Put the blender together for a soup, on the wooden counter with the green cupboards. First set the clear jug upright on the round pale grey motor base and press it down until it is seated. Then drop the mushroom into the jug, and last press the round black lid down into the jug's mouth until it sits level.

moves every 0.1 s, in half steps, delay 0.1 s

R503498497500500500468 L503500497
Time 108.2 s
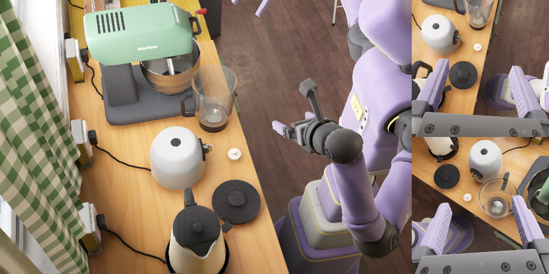C557 R529704487450560438423501563068e603701522 L549697392468560573593506535068e588713333

R501506494500504500500
R496518489502508500500
R490534482505516497500
R482552473507524494500
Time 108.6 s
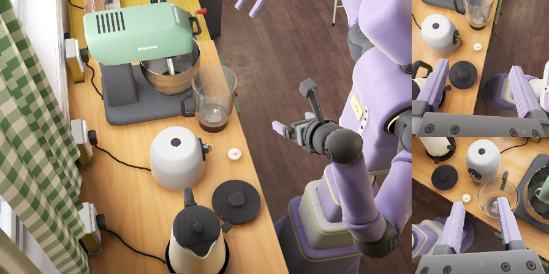C557 R528707486448561441426501567036e604700522 L549698392468560573593506535068e588713333

R479564468507530494500
R476570464509532494500
R476574462509532494500 L504498499
R476574462509534494500
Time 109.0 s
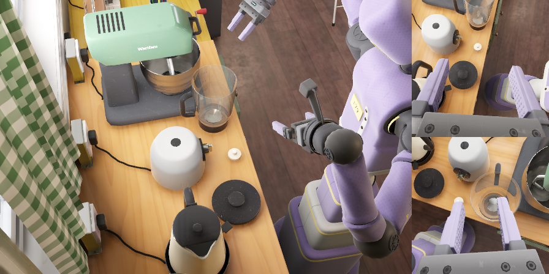C557 R522722479440567457442500582036e602700522 L549698392468560573593506536068e588713333

R476574462509534494500
R476574462507534494500
R476574464507536496500
R476572464509536496500
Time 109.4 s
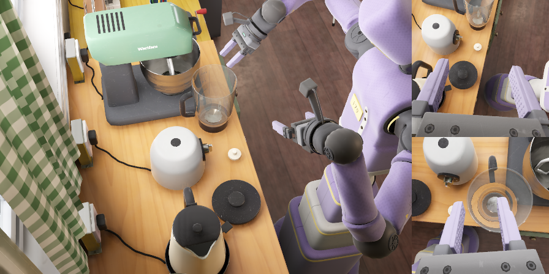C557 R516738471435572477464497593036e590708520 L549697392468560573593506536068e587713333

R478568464509534494500
R481566467509532494500e436564448
R484554473507526496500e451546455
R489538480505520497500
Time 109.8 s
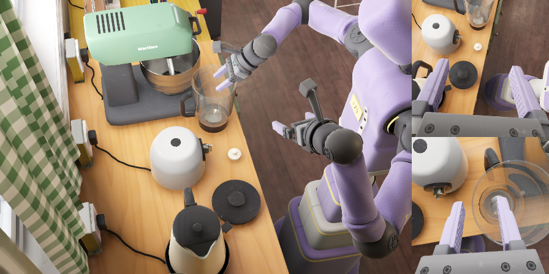C557 R510753463435576497487492599036e576723511 L549697392468560573593506536068e588713333

R498522490
R502506498502504500500
hold
hold
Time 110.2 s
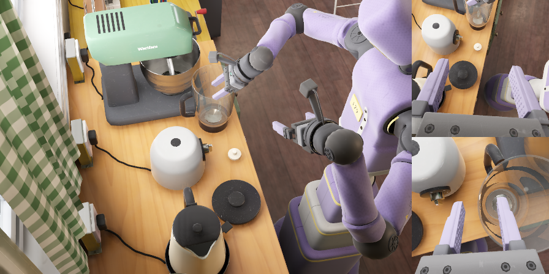C557 R509757461435576504494490599036e571728506 L549697392468560573593506536068e588713333

R502500500
hold
R502502500
R498512500
R494524501
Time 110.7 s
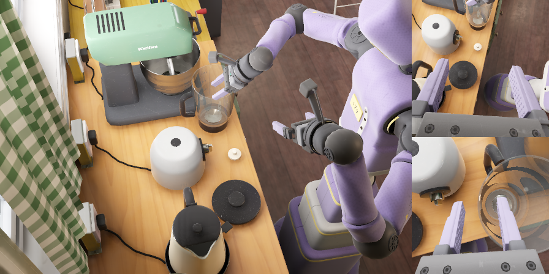C557 R509758461436576504494490599036e571728506 L549697392468560573593506535068e588713333

R492538500
R492546500
R496546499
R502542500
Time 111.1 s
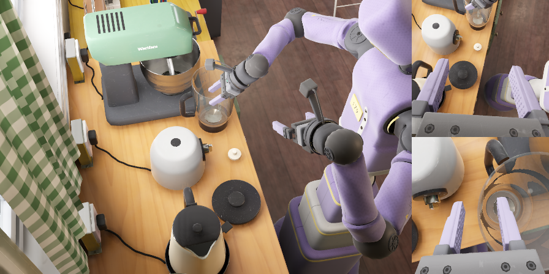C557 R507766461436576504494490599036e571731505 L549697392468560573593506536068e588713333

R504534499
R504526501
hold
R502502500
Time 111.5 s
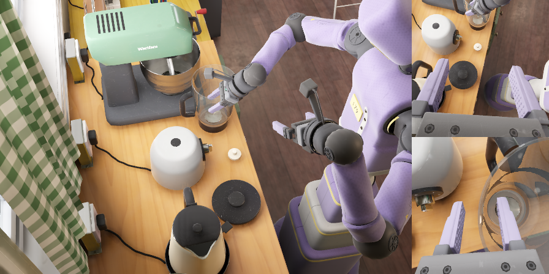C557 R506774461436576504494490599036e572734504 L549697392468560573593506535068e588713333

R502500500500500500464
hold
hold
hold
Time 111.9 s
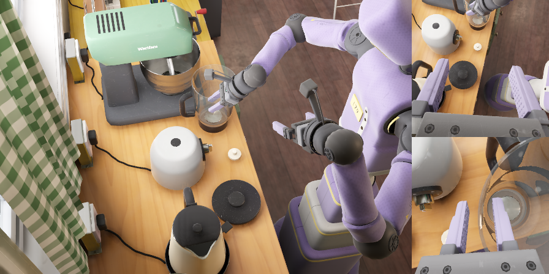C557 R507774461436577504494490599019e572734503 L549697392468560573593506535068e588713333

hold
hold
R502502502500500502500
hold
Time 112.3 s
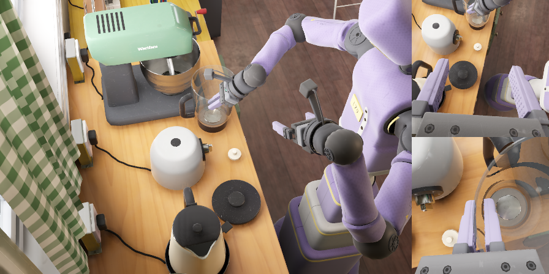C557 R507774461436577503494491599008e572734503 L549697392468560573593506535068e588713333

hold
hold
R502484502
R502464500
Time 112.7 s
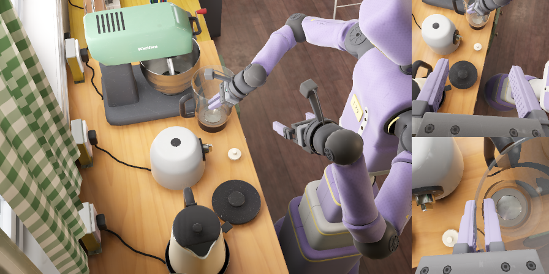C557 R507774461436577503494491599008e572734504 L549697392468560573593506536068e588713333

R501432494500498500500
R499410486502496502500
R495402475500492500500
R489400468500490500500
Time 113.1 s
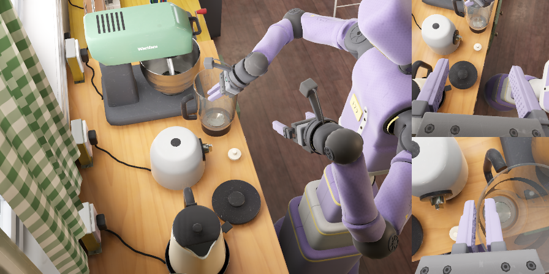C557 R506759459435576502492491599010e570730504 L549697392468560573593506536068e588713333

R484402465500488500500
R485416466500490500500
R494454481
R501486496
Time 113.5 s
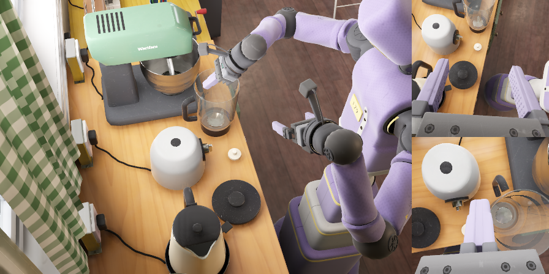C557 R502740452436577497485491598000e562724498 L549697392468560573593506536068e588713333

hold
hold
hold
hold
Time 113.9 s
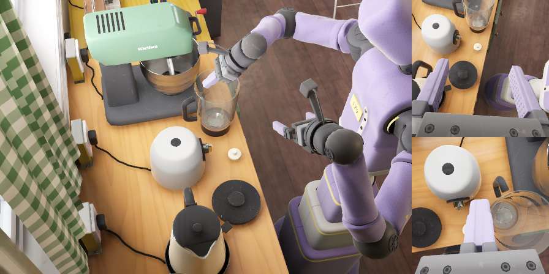C557 R503740452436577497485491598000e561724497 L549697392468560573593506536068e588713333

hold
hold
hold
R509508504500502500536
R516520509500504498500
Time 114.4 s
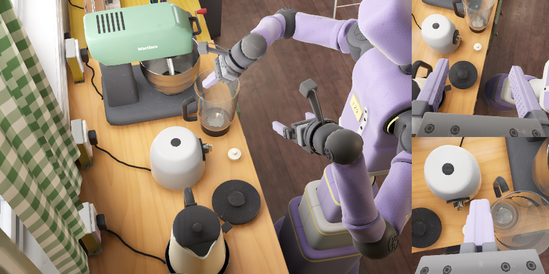C557 R503740452436577497485491598000e561724497 L549697392468560573593506535068e588713333

R523538513501506496500
R529552518501508496500
R531558520501510496500
R531558520501510496500
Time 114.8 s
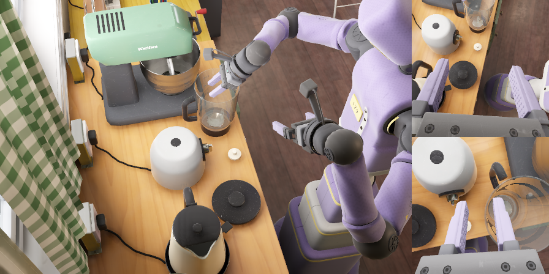C557 R507749455438578501490491599034e565727500 L549697392468560573593506535068e588713333

R526544515
R518528508500504498500
R509514504
hold
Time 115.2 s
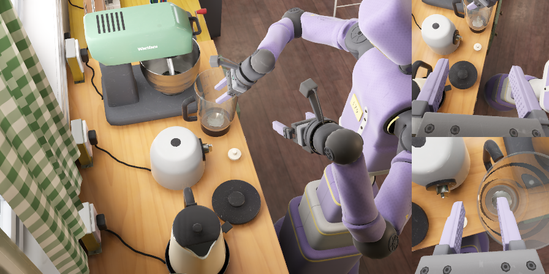C557 R512758458439579503494491599036e569729503 L549697392468560573593506535068e588713333

hold
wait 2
R504498501
R506496501
hold
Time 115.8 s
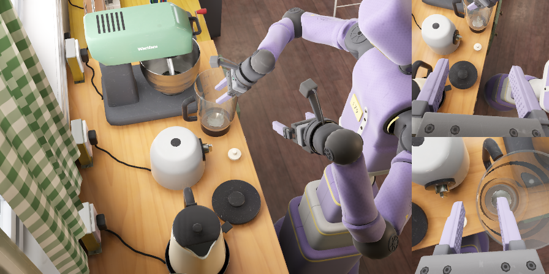C557 R512758458439579504494491599036e569730504 L549697392468560573593506535068e588713333

hold
hold
R498510498
R492524500
R490538500
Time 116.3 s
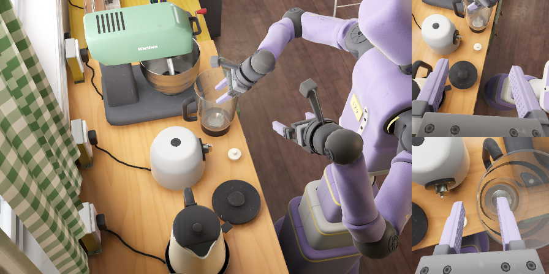C557 R512759458439580504494491599036e569730503 L549697392468560573593506536068e588713333

R490546500
R496548499
R500542500
R502534502
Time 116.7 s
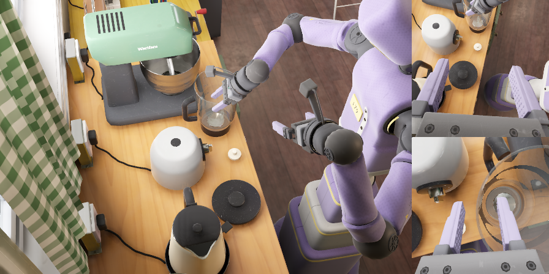C557 R509769457440580504494491599036e570734502 L549697392468560573593506536068e588713333

R504528499
R504514499
hold
hold
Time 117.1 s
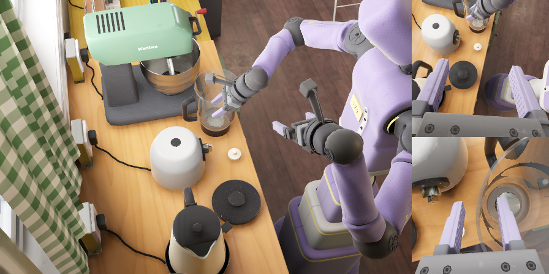C557 R509775457439580504494491599036e571736501 L549697392468560573593506536068e588713333

R502498502500500500464
hold
hold
hold
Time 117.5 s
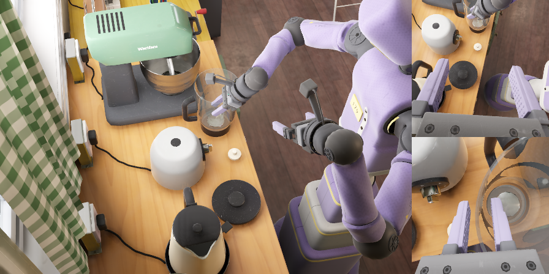C557 R509775458440580504494491599016e571736501 L549697392468560573593506535068e588713333

R502500500
hold
hold
hold
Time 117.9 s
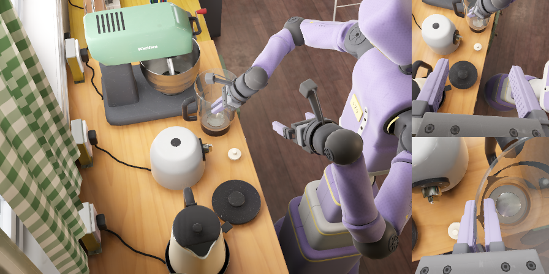C557 R509775457440580503494492599008e571736502 L549697392468560573593506535068e588713333

R502486502
R502472502
R504460499
R506458499
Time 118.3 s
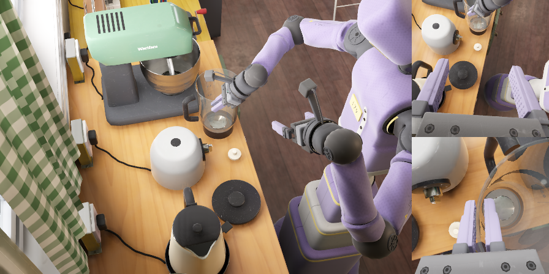C557 R509772458440580503494492600009e571735502 L548697392468560573593506535068e588713333

R504470499
hold
hold
R504494501504500501500
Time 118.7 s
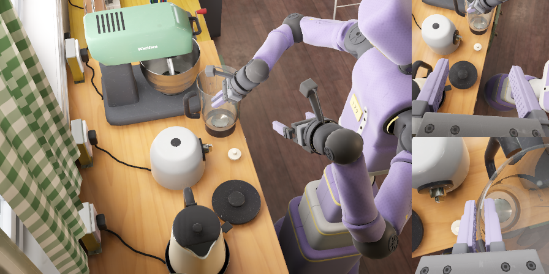C557 R509767457440580503494492600009e570733502 L549697392468560573593506536068e588713333

hold
R504494499
R504494499
R504484499
R504470501
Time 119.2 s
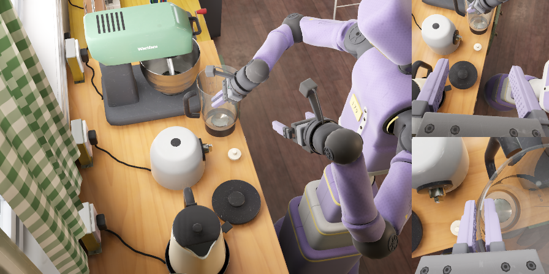C557 R509767458439580503494491599009e570733502 L549697392468560573593506535068e588713333

R507454503
R507440505502498502500
R510426506502494502500
R512416508502490502500
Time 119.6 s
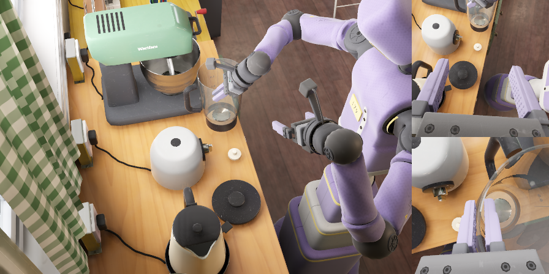C557 R510759458440580504494491599009e569730503 L549697392468560573593506535068e588713333

R512412510503490503500
R510412508501490504500
R502412500501488504500
R493416487501488504500
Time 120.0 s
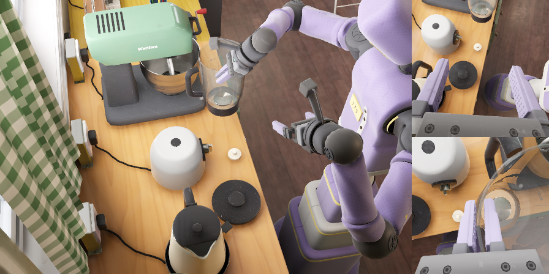C557 R512741460441580500487491599009e568723505 L549697392468560573593506535068e588713333

R478430466501488504500e459474464
R464446448501488504500
R456464438500492502500
R455478434502494502500
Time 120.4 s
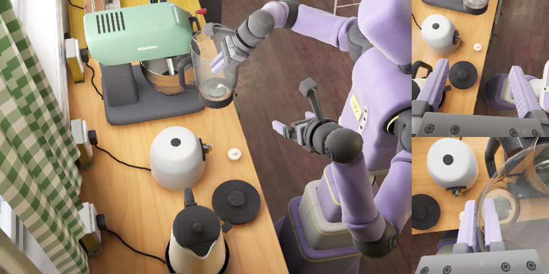C557 R507727454440580494478491597008e560717498 L549697392468560573593506536068e588713333

R455488432502494502500
R455496432502494502500
R453500432
R453500434502496502500
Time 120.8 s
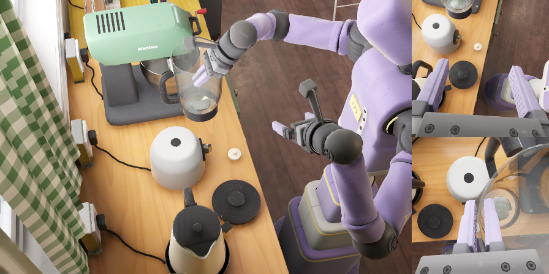C557 R495725439441580491473491596008e552715484 L549697392468560573593506536068e588713333

R453500434502496502500
R455502436502496502500
R463508444
R473514459502498502500
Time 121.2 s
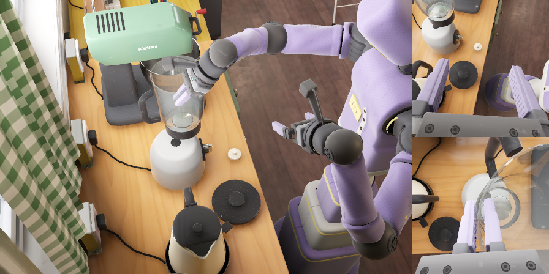C557 R483726424441580489470491595008e548711467 L549697392468560573593506536068e588713333

R487518478
R499520494
R505512503
hold
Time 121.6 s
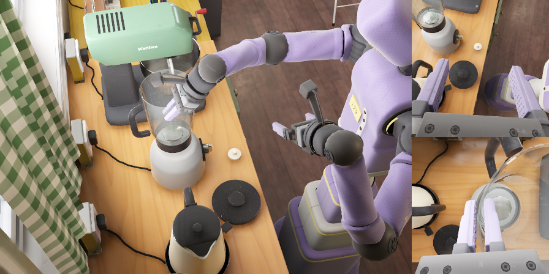C557 R479731418441580488469491595008e547711460 L549697391468560573593506536068e588713333

hold
hold
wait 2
R507496505
R508496507
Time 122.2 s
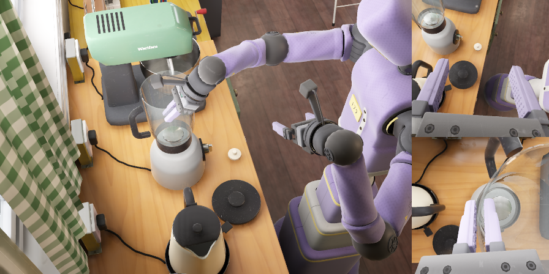C557 R479731418441580488469491595008e547711459 L549697392468560573593506535068e588713333

R508496507
hold
hold
R510500498505500503500
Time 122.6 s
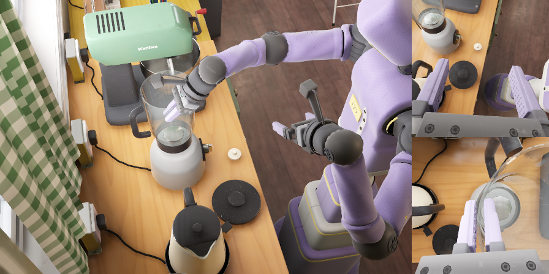C557 R479732418441580488469491595008e547711460 L549697392468560573593506535068e588713333

R513506493509500504500
R514510491511500504500
R514510491509500504500
R514508491509500504500
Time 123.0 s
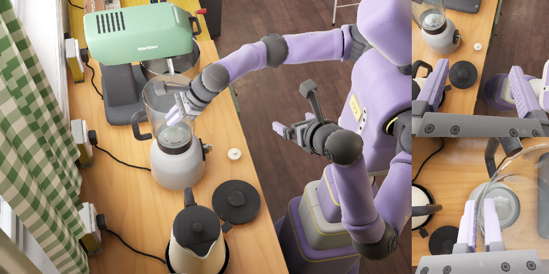C557 R480734416439579493469485594008e548712459 L549697392468560573593506536068e588713333

R513508493509500504500
R511508496
R508506500504498501500
R507506505
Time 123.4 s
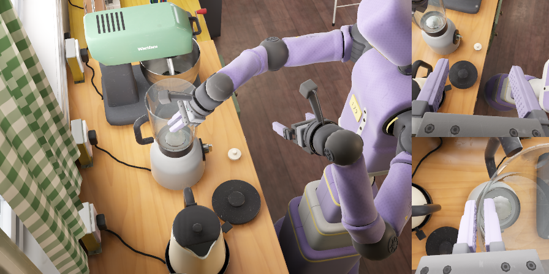C557 R482737414438578495469481593008e548714458 L549697392468560573593506536068e588713333

R505508505
R503512505
R503516505
R502516508
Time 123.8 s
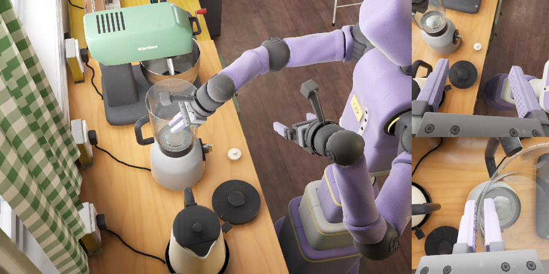C557 R482737413437578495469480593008e548714457 L549697391468560573593506535068e588713333

hold
hold
R500510508502502500506
R502506508
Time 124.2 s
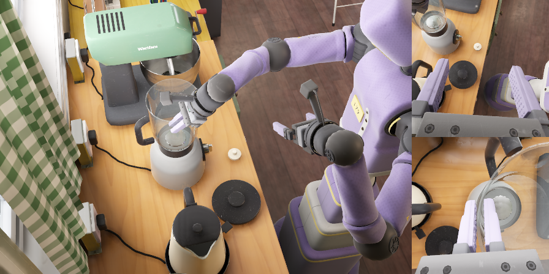C557 R482737413438578495469481593008e548714457 L549698391468560573593506535068e587713333

R502502508
R503498505
R505496505
hold
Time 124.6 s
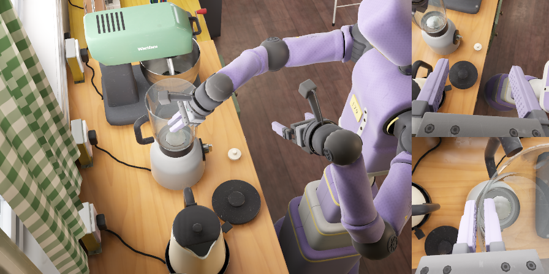C557 R482737414438579496469481593008e548714457 L548698392468560573593506535068e587713333

hold
hold
R505500503498500500516
hold
hold
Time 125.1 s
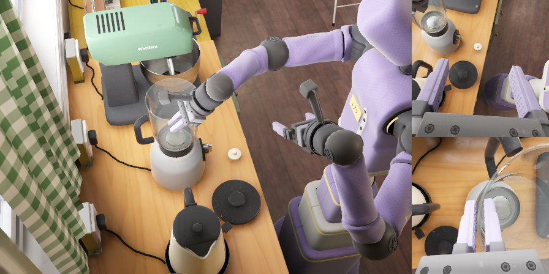C557 R482737414438579495469481593008e548714457 L549697392468560573593506536068e588713333

hold
hold
hold
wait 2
R504484501
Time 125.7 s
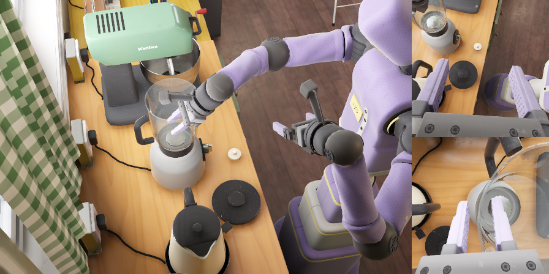C557 R482737414438578496469481593024e548714457 L549697392468560573593506536068e588713333

R506464501
R508438498
R514420499500500500532
R536430517498496500500
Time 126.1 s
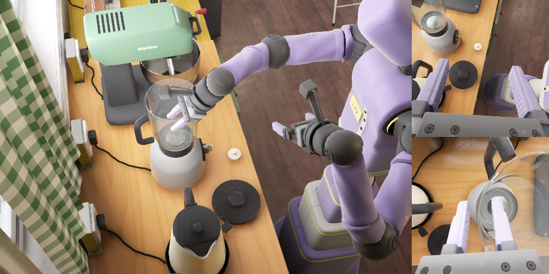C557 R482729413438578496469481593024e548709456 L549697392468560573593506535068e588713333

R561452538496492499500
R575474555493490497500
R581494562493488497500
R583516562493488497500
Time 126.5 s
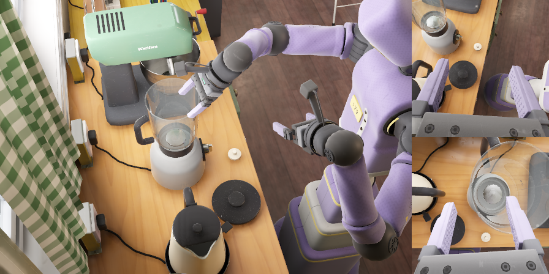C557 R493718420439578490465484592056e548708467 L549697392468560574593506535068e588713333

R580534556493488497500e523548577
R570556548495488497500
R560574540495488497500
R550586534495488497500
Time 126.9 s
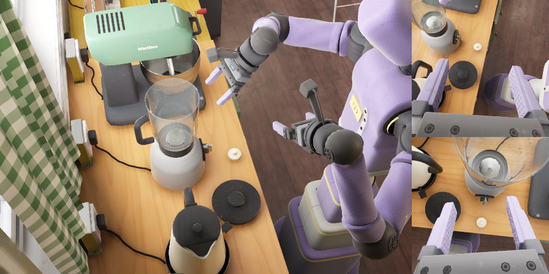C557 R510724432440578481456488589056e553717486 L549697392468560573593506535068e588714333

R543594530495490497500
R536598523495490497500
R533598520495490497500
R530598516495492497500
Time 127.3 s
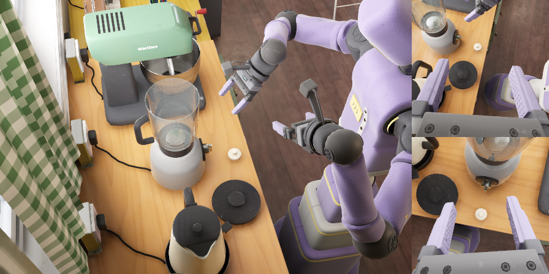C557 R518744438443578473449492586056e564728499 L549697392468560573593506535068e587713333

R526600515495492497500
R523600513496492499500
R521600512498494498500
R521598510498494498500
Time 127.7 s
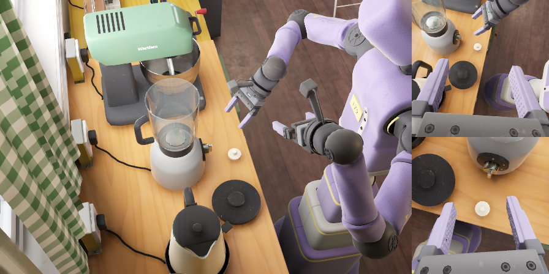C557 R524767441446577467444496582056e575734507 L549697392468560573593506535068e587713333

R521598512496492499500
R521594512496492499500
R519586510498494500500
R516564507498496500500
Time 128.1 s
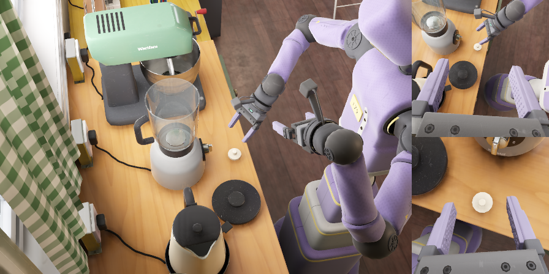C557 R527789443449577462439499579056e582739507 L549697392468560573593506535068e587713333

R511540504
R506518501
hold
R502500502
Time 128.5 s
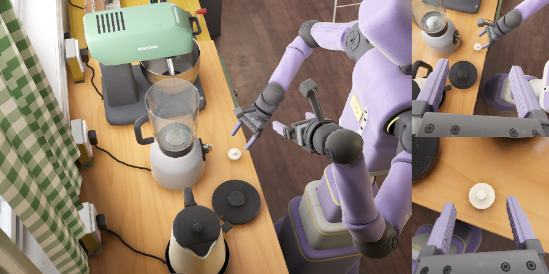C557 R530799444449576460438500578056e585743506 L549697392468560573593506535068e587713333

hold
R502498500
R502500500500500500497
R499514496
R494530493500500500497
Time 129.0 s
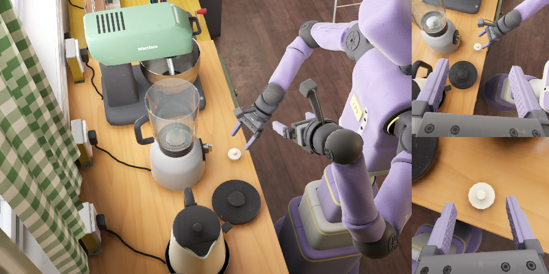C557 R529800444450577460438500578054e585743506 L549697392468560573593506535068e587714333

R490544490500500500497e486520472
R489552488
R489548488500500500497
R494538491
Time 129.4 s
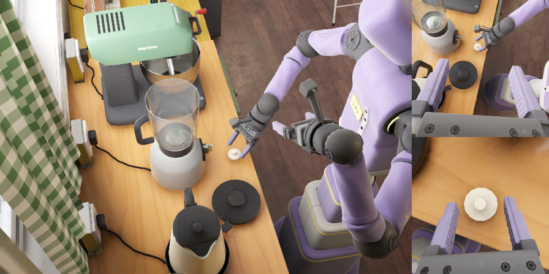C557 R527810442450577460438500578048e583748501 L549697392468560573593506536068e587713333

R499520496500500500497
R502504500
R502498500500500500497
hold
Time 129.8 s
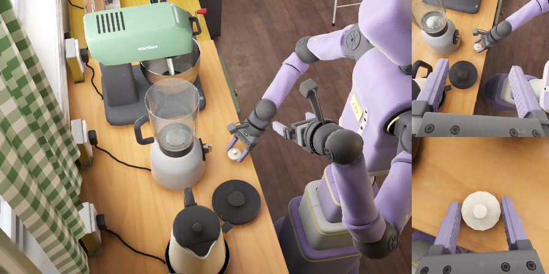C557 R526814441450577460437500578042e582750497 L549697392468560573593506536068e588713333

R502498502500500500497
hold
R502498500500500500497
hold
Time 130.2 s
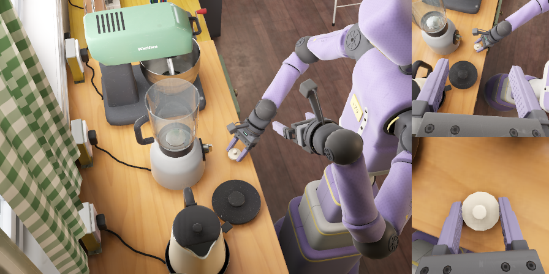C557 R526814441450577460437500578039e582750497 L549697392468560573593506536068e588713333

R504498499500500502497
hold
R502498502500500500497
hold
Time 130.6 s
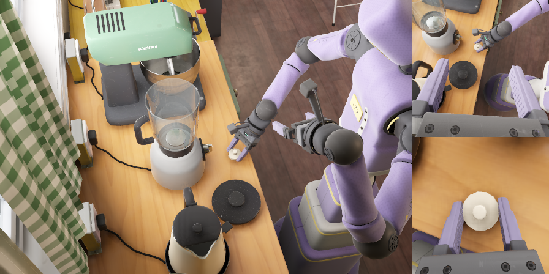C557 R526814441450577460437500578037e582751497 L549697392468560573593506535068e587713333

R502500500500500500497
hold
R504496501
R504482501
R504462501500500500497
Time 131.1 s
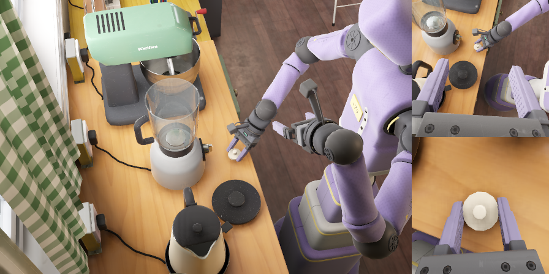C557 R526814441450577460437500578036e582750497 L549697392468560573593506535068e587713333

R503434503
R500412502
R498398500
R496392499500502500500
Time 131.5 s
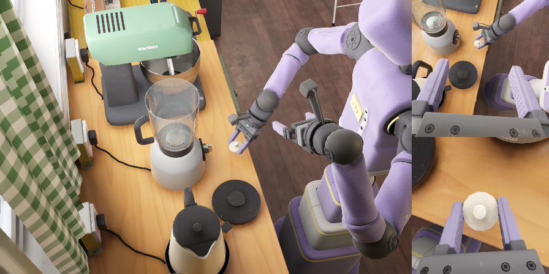C557 R526801441450577460438500578036e582745503 L549697392468560573593506535068e588713333

R493390497e477454517
R493390497e474454514
R493390497498502500500e477460509
R493390497e476464503
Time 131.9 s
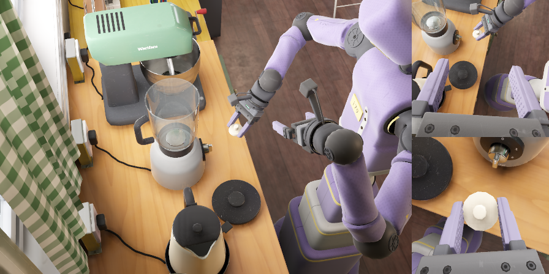C557 R524777441449577461438499579036e578735507 L549697392468560573593506535068e588713333

R493390497500502500500e473466498
R491390496e467468491
R487392495500502500500
R483392496
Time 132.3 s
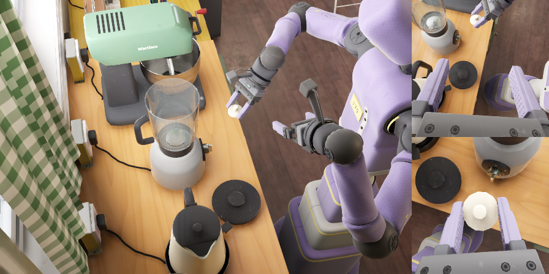C557 R522753441449577462440500580036e573727508 L549697392468560573593506535068e588713333

R476394493498502500500
R467398491
R452406488500504502500
R437420485500504502500
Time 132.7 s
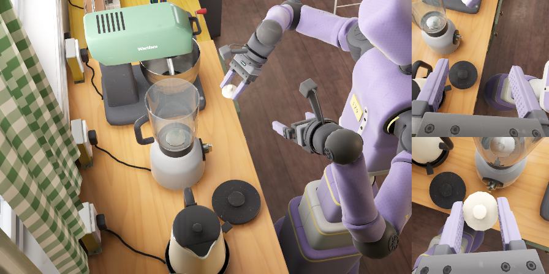C557 R516731439449577462441500580036e564720502 L549697392468560573593506536068e588713333

R420450480
R407480477498504502500
R401502476
R406514479500504502500
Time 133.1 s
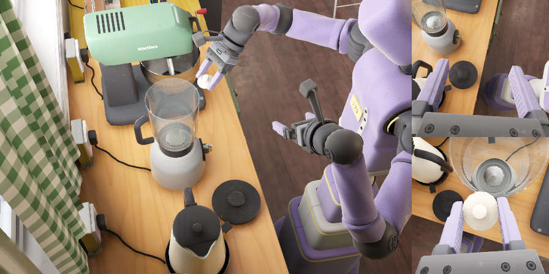C557 R499719435448577463442500582036e554714489 L549697392468560573593506536068e588713333

R432532486
R464546493
R486546501
R499538504
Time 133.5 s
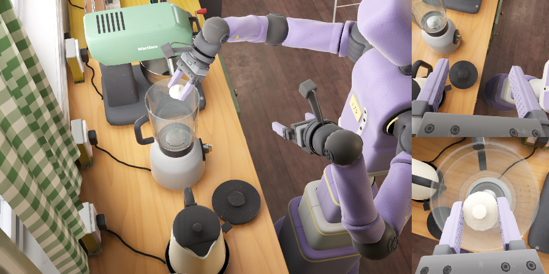C557 R483725431448577464443500582036e550713479 L549697392468560573593506536068e588713333

R503522503
R502508502
hold
hold
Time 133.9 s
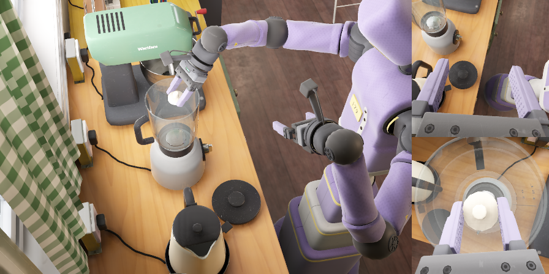C557 R483730431447577464444500583036e550716479 L549697392468560573593506536068e588713333

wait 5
R502498502500500500520
hold
hold
hold
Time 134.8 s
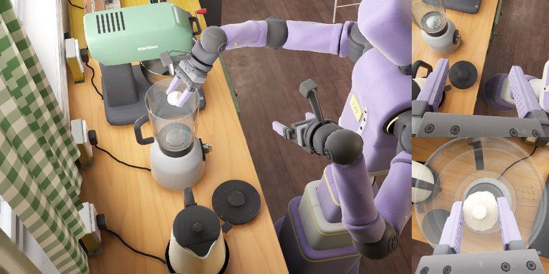C557 R482730431447577464444500583039e550716479 L549697392468560573593506536068e588713333

hold
hold
hold
hold
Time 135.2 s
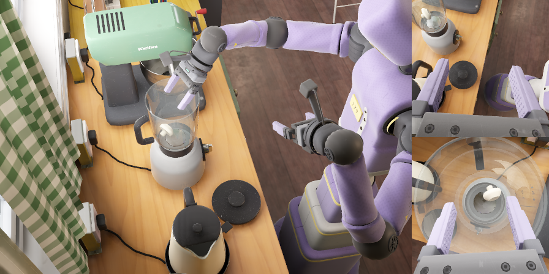C557 R483730431447577464444500583056e550716479 L549697392468560573593506535068e588713333

hold
hold
hold
R506496501
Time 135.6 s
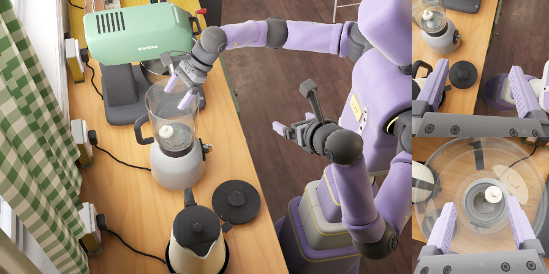C557 R483730431447577464444500583056e550716479 L549697392468560573593506535068e588713333

R508484498
R513466495500500500512
R526446486
R540438477500498500500
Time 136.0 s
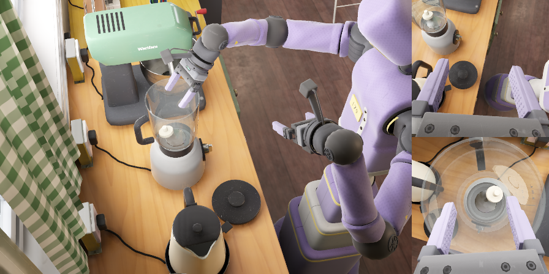C557 R484727431447577464444500583056e550714479 L549697392468560573593506535068e588713333

R561456462500496500500
R581480448500492500500
R587496440500492500500
R587506440500492500500
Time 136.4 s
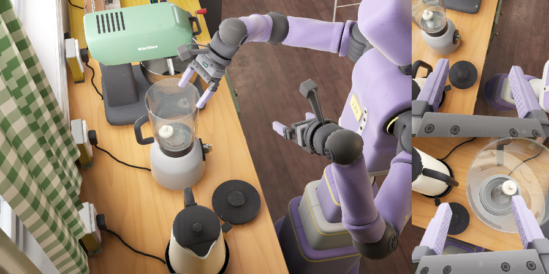C557 R496718423448577463441499581068e550711478 L549697392468560573593506535068e588713333

R582528445500492498500
R575550449500490498500
R561572458500490500500
R549586469500492500500
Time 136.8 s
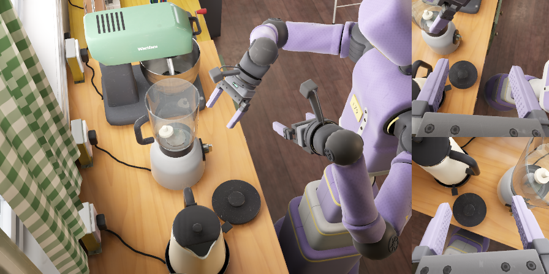C557 R513723410450577460437499578068e549716476 L549697392468560573593506535068e588713333

R540594477500492498500
R533598483500492498500
R526600488500494498500
R521600491498494500500
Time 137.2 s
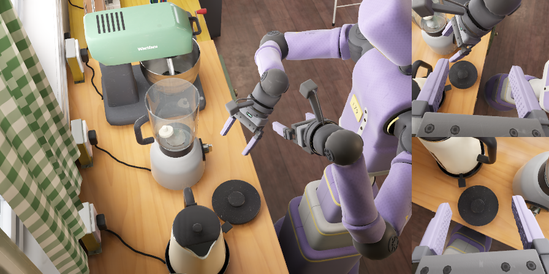C557 R521744404452577457432499574068e552727476 L549697392468560573593506535068e588713333

R517600492498494500500
R513600495500494500500
R513602495500494500500
R511600496500494500500
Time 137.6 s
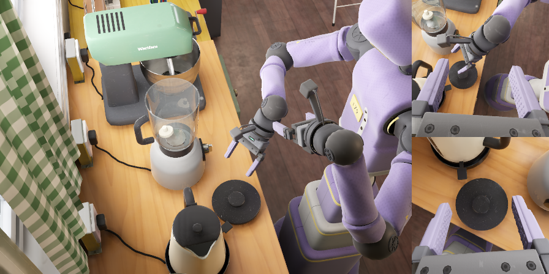C557 R525766402454577455429500571068e558739478 L549697392468560573593506535068e588713333

R512596497500496500500
R510588498500496500500
R508566500
R506542501500498500500
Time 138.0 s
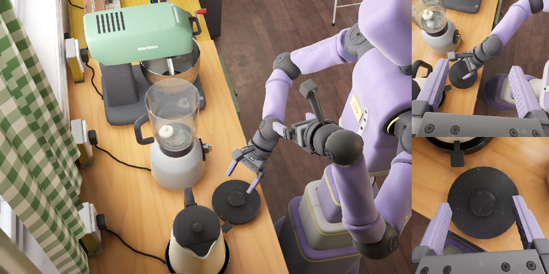C557 R527788400456577453427500568068e564747476 L549697392468560573593506536068e588713333

R502520502
hold
hold
hold
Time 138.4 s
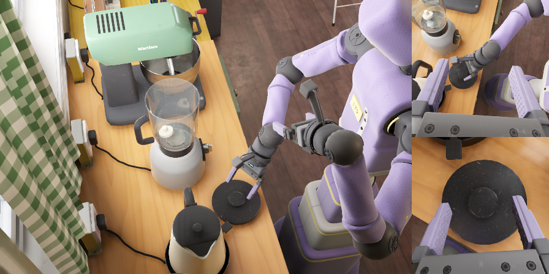C557 R527794400457577453426500567068e566750475 L549697392468560573593506535068e588713333

hold
hold
R500498502
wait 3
R500508502
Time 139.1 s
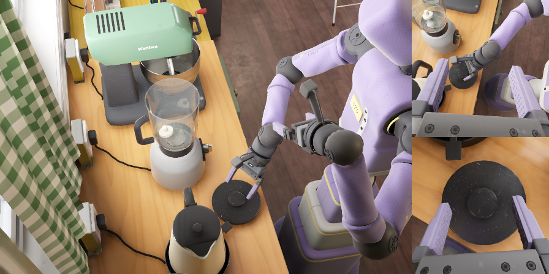C557 R527794400457577453426500567068e566749475 L549697392468560573593506536068e588713333

R500520500
R500530498
R498534498
R498536498
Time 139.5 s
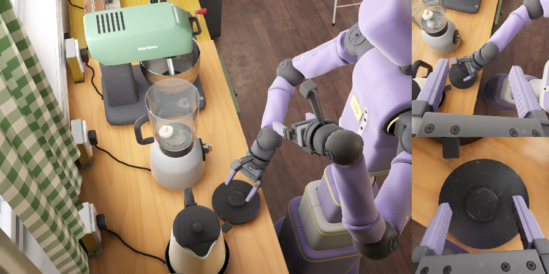C557 R526798399457577453426500567068e566751474 L549697392468560573593506536068e588713333

R500536498
R500532498
R500524500
R502512502
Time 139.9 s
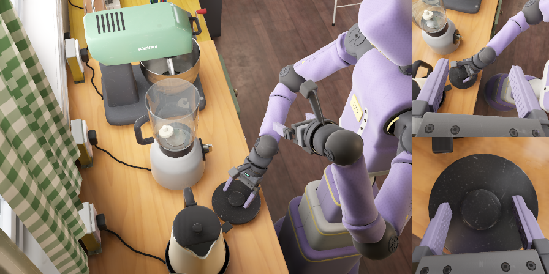C557 R525806398457577453426500567068e568753470 L549697392468560573593506536068e588713333

hold
hold
R503498503500500500460
R502498502500500500460
R502498502500500500460
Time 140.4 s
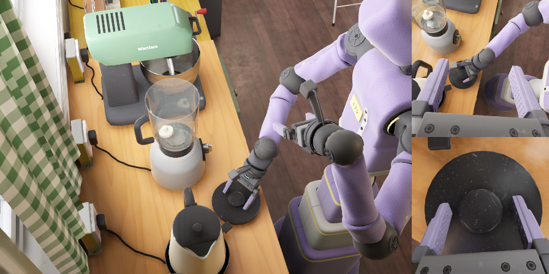C557 R526808398457577453426500567068e569754470 L549697392468560573593506535068e588713333

hold
R503498503500500500460
R503498503500500500490
R502498502500500500490
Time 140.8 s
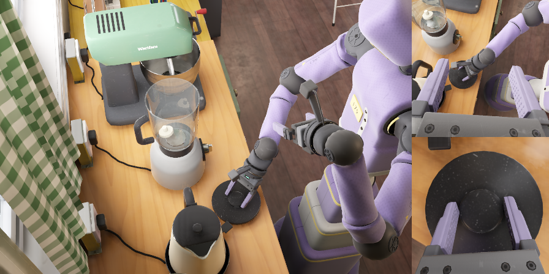C557 R526808398457577453426500567051e569754469 L549697392468560573593506536068e588713333

R502498502500500500490
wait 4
R506486511e492490510
R510470516
R507444515
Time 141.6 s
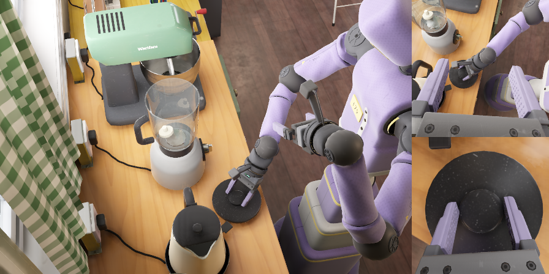C557 R526806399457577453426500567051e568753471 L549697391468560573593506535068e588713333

R504418507
R503404503500502500500
R503398503
R501394506498504502500
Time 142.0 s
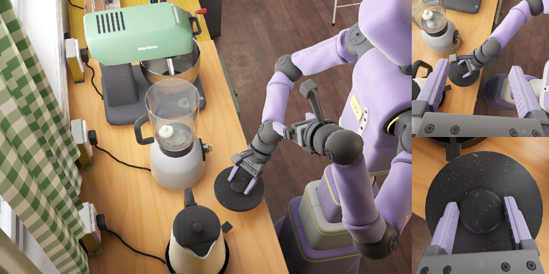C557 R527788401456577454427500568051e565748476 L549697392468560573593506535068e588713333

R499394506498504502500e471460506
R499394504498504502500e467456501
R499394504498506502500
R497394507498506500500
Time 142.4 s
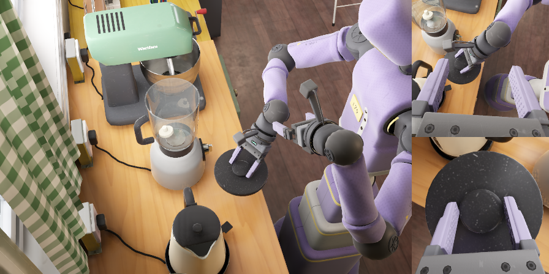C557 R527766402454576454429499570051e559740478 L549697392468560573593506535068e588713333

R495394507498504500500
R495394507498504502500
R494394510498506502500
R488396513498506502500
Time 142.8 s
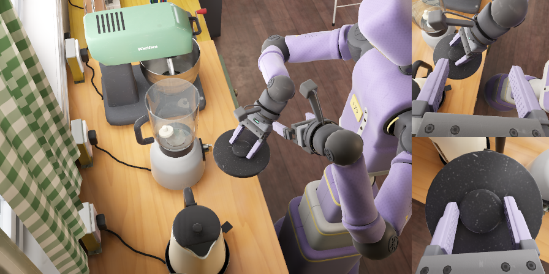C557 R525743404452576456432499573051e553730477 L549697392468560573593506535068e588713333

R481398516498506500500
R470402521498506500500
R459408527498508502500
R446422536498508502500
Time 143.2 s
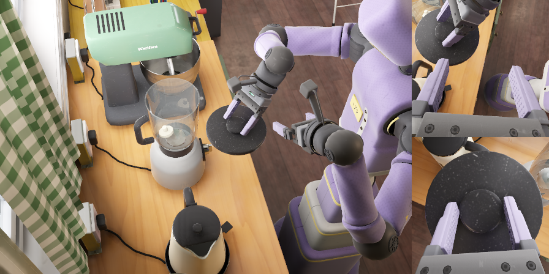C557 R519722407450575457435500576051e549718474 L549697392468560573593506536068e588713333

R436436545500508500500
R427456549500508500500
R419476552500508500500
R413494553502508500500
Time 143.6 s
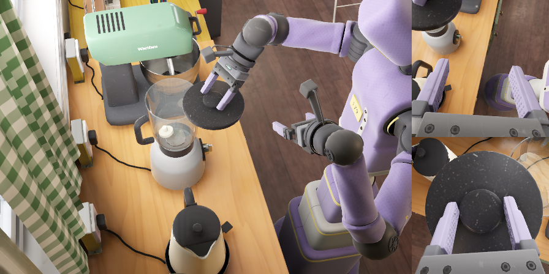C557 R504710416448576460440500580051e549709475 L549697392468560573593506536068e588713333

R413506553502506500500
R419516550502506500500
R430522544502506500500
R455528530
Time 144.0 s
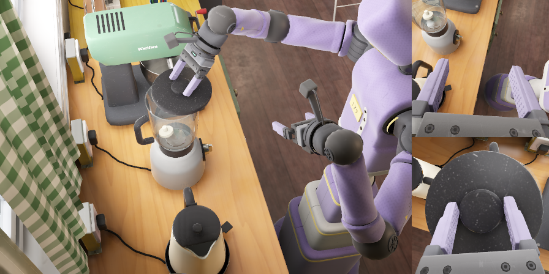C557 R485712427448577463443501582051e548705474 L549697392468560573593506536068e588713333

R481530516
R497520507500502502500
hold
hold
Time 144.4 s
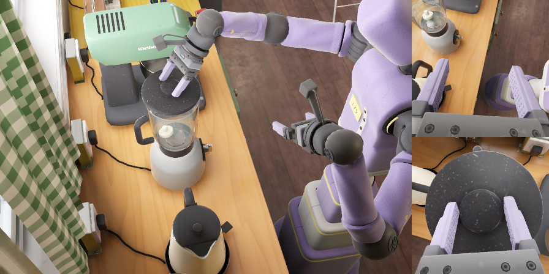C557 R480717430447577464444500583051e548706473 L549697392468560573593506536068e588713333

hold
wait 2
R506500501
hold
hold
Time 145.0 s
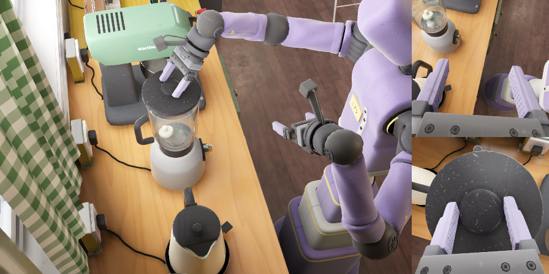C557 R480717429447577464444500583051e548707473 L549697392468560573593506535068e588713333

hold
R507504503
R506508501
R506510501
R506510501
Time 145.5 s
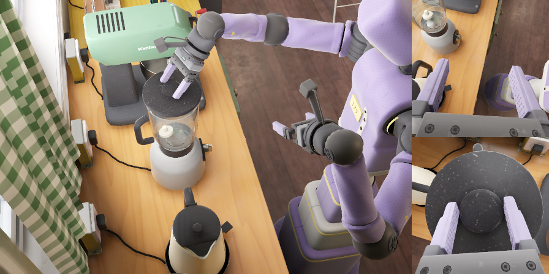C557 R481718429447577464444500583051e548708473 L549697392468560573593506535068e588713333

R504512501
R503514503
R503514503
R503514503
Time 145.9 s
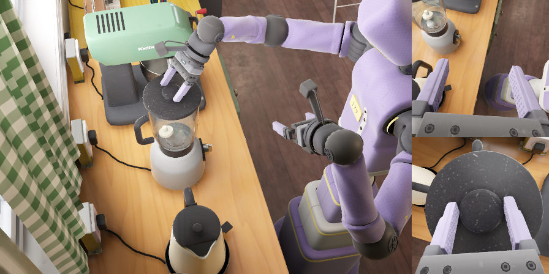C557 R480721429447577464444500583051e549709474 L549697392468560573593506535068e588713333

R505514503
R503518503
hold
hold
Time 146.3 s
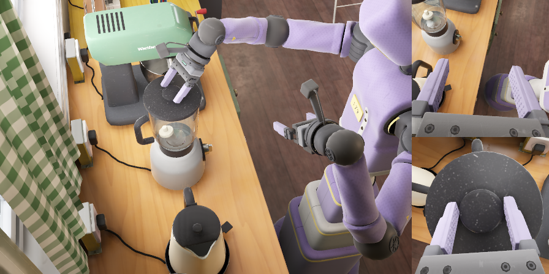C557 R481722430446576464444499583051e549711475 L549697392468560573593506535068e588713333

hold
R503512503501500496506
R503508503
R502502502502500498500
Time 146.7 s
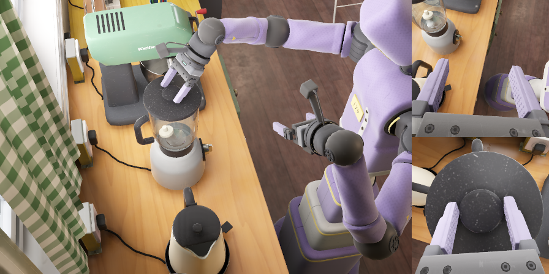C557 R481722430446576464444500583051e549711475 L549698391468560573593506535068e587713333

R503498503
R503496503
hold
hold
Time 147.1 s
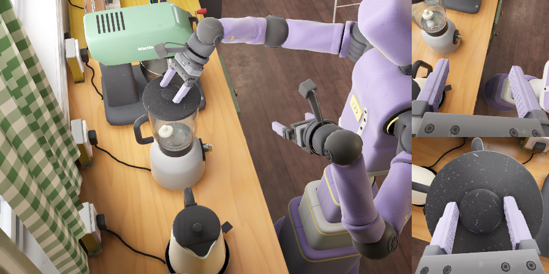C557 R480722430447577464444500583051e549710474 L549698392468560573593506536068e588713333

hold
R506498501500500500510
R504496501500500500508
hold
hold
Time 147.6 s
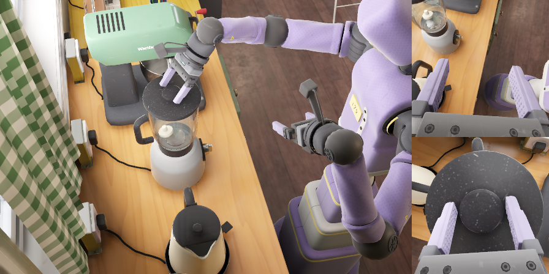C557 R480722430447577464444500583060e549710474 L549697392468560573593506536068e588713333

R505494503
R507480503
R511462506500500500507
R521444512
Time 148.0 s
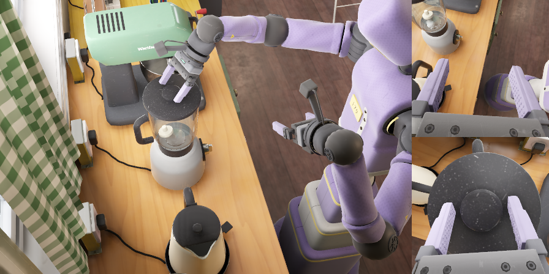C557 R480720430447577464444500583059e548709474 L549697392468560573593506536068e588713333

R536436523
R555440535
R564450541
R562458542
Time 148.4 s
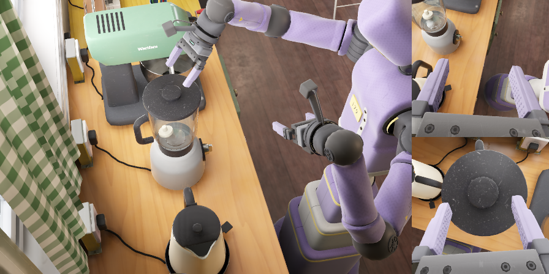C557 R487707434447577464444500583068e550704479 L549697392468560573593506535068e588713333

R553468536
R538478525
R523488513
hold
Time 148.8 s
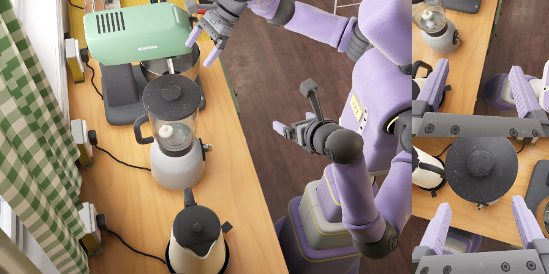C557 R498700442447577464444500583068e553702487 L549697392468560573593506535068e588713333

R504498501
hold
hold
hold
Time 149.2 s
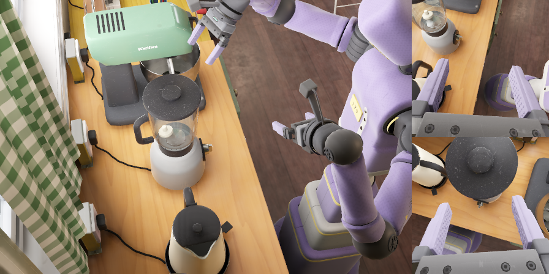C557 R499700442447577464444500583068e553702487 L549697392468560573593506535068e588713333

hold
hold
hold
hold
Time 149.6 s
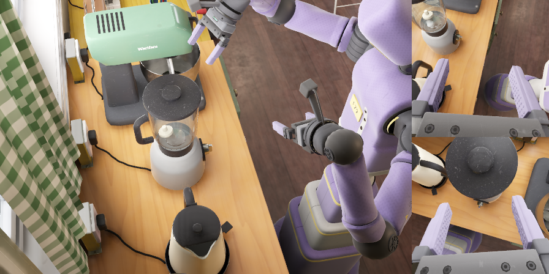C557 R499700442447577464444500583068e553702487 L549697392468560573593506535068e588713333

hold
hold
hold
hold
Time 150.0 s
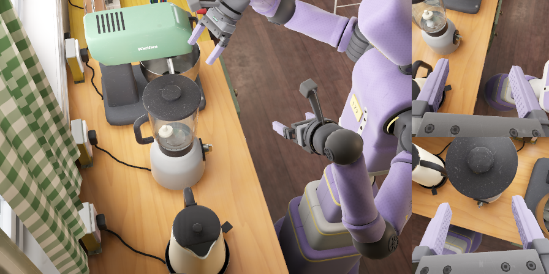C557 R499700442447577464444500583068e553702487 L549697392468560573593506536068e588713333

done
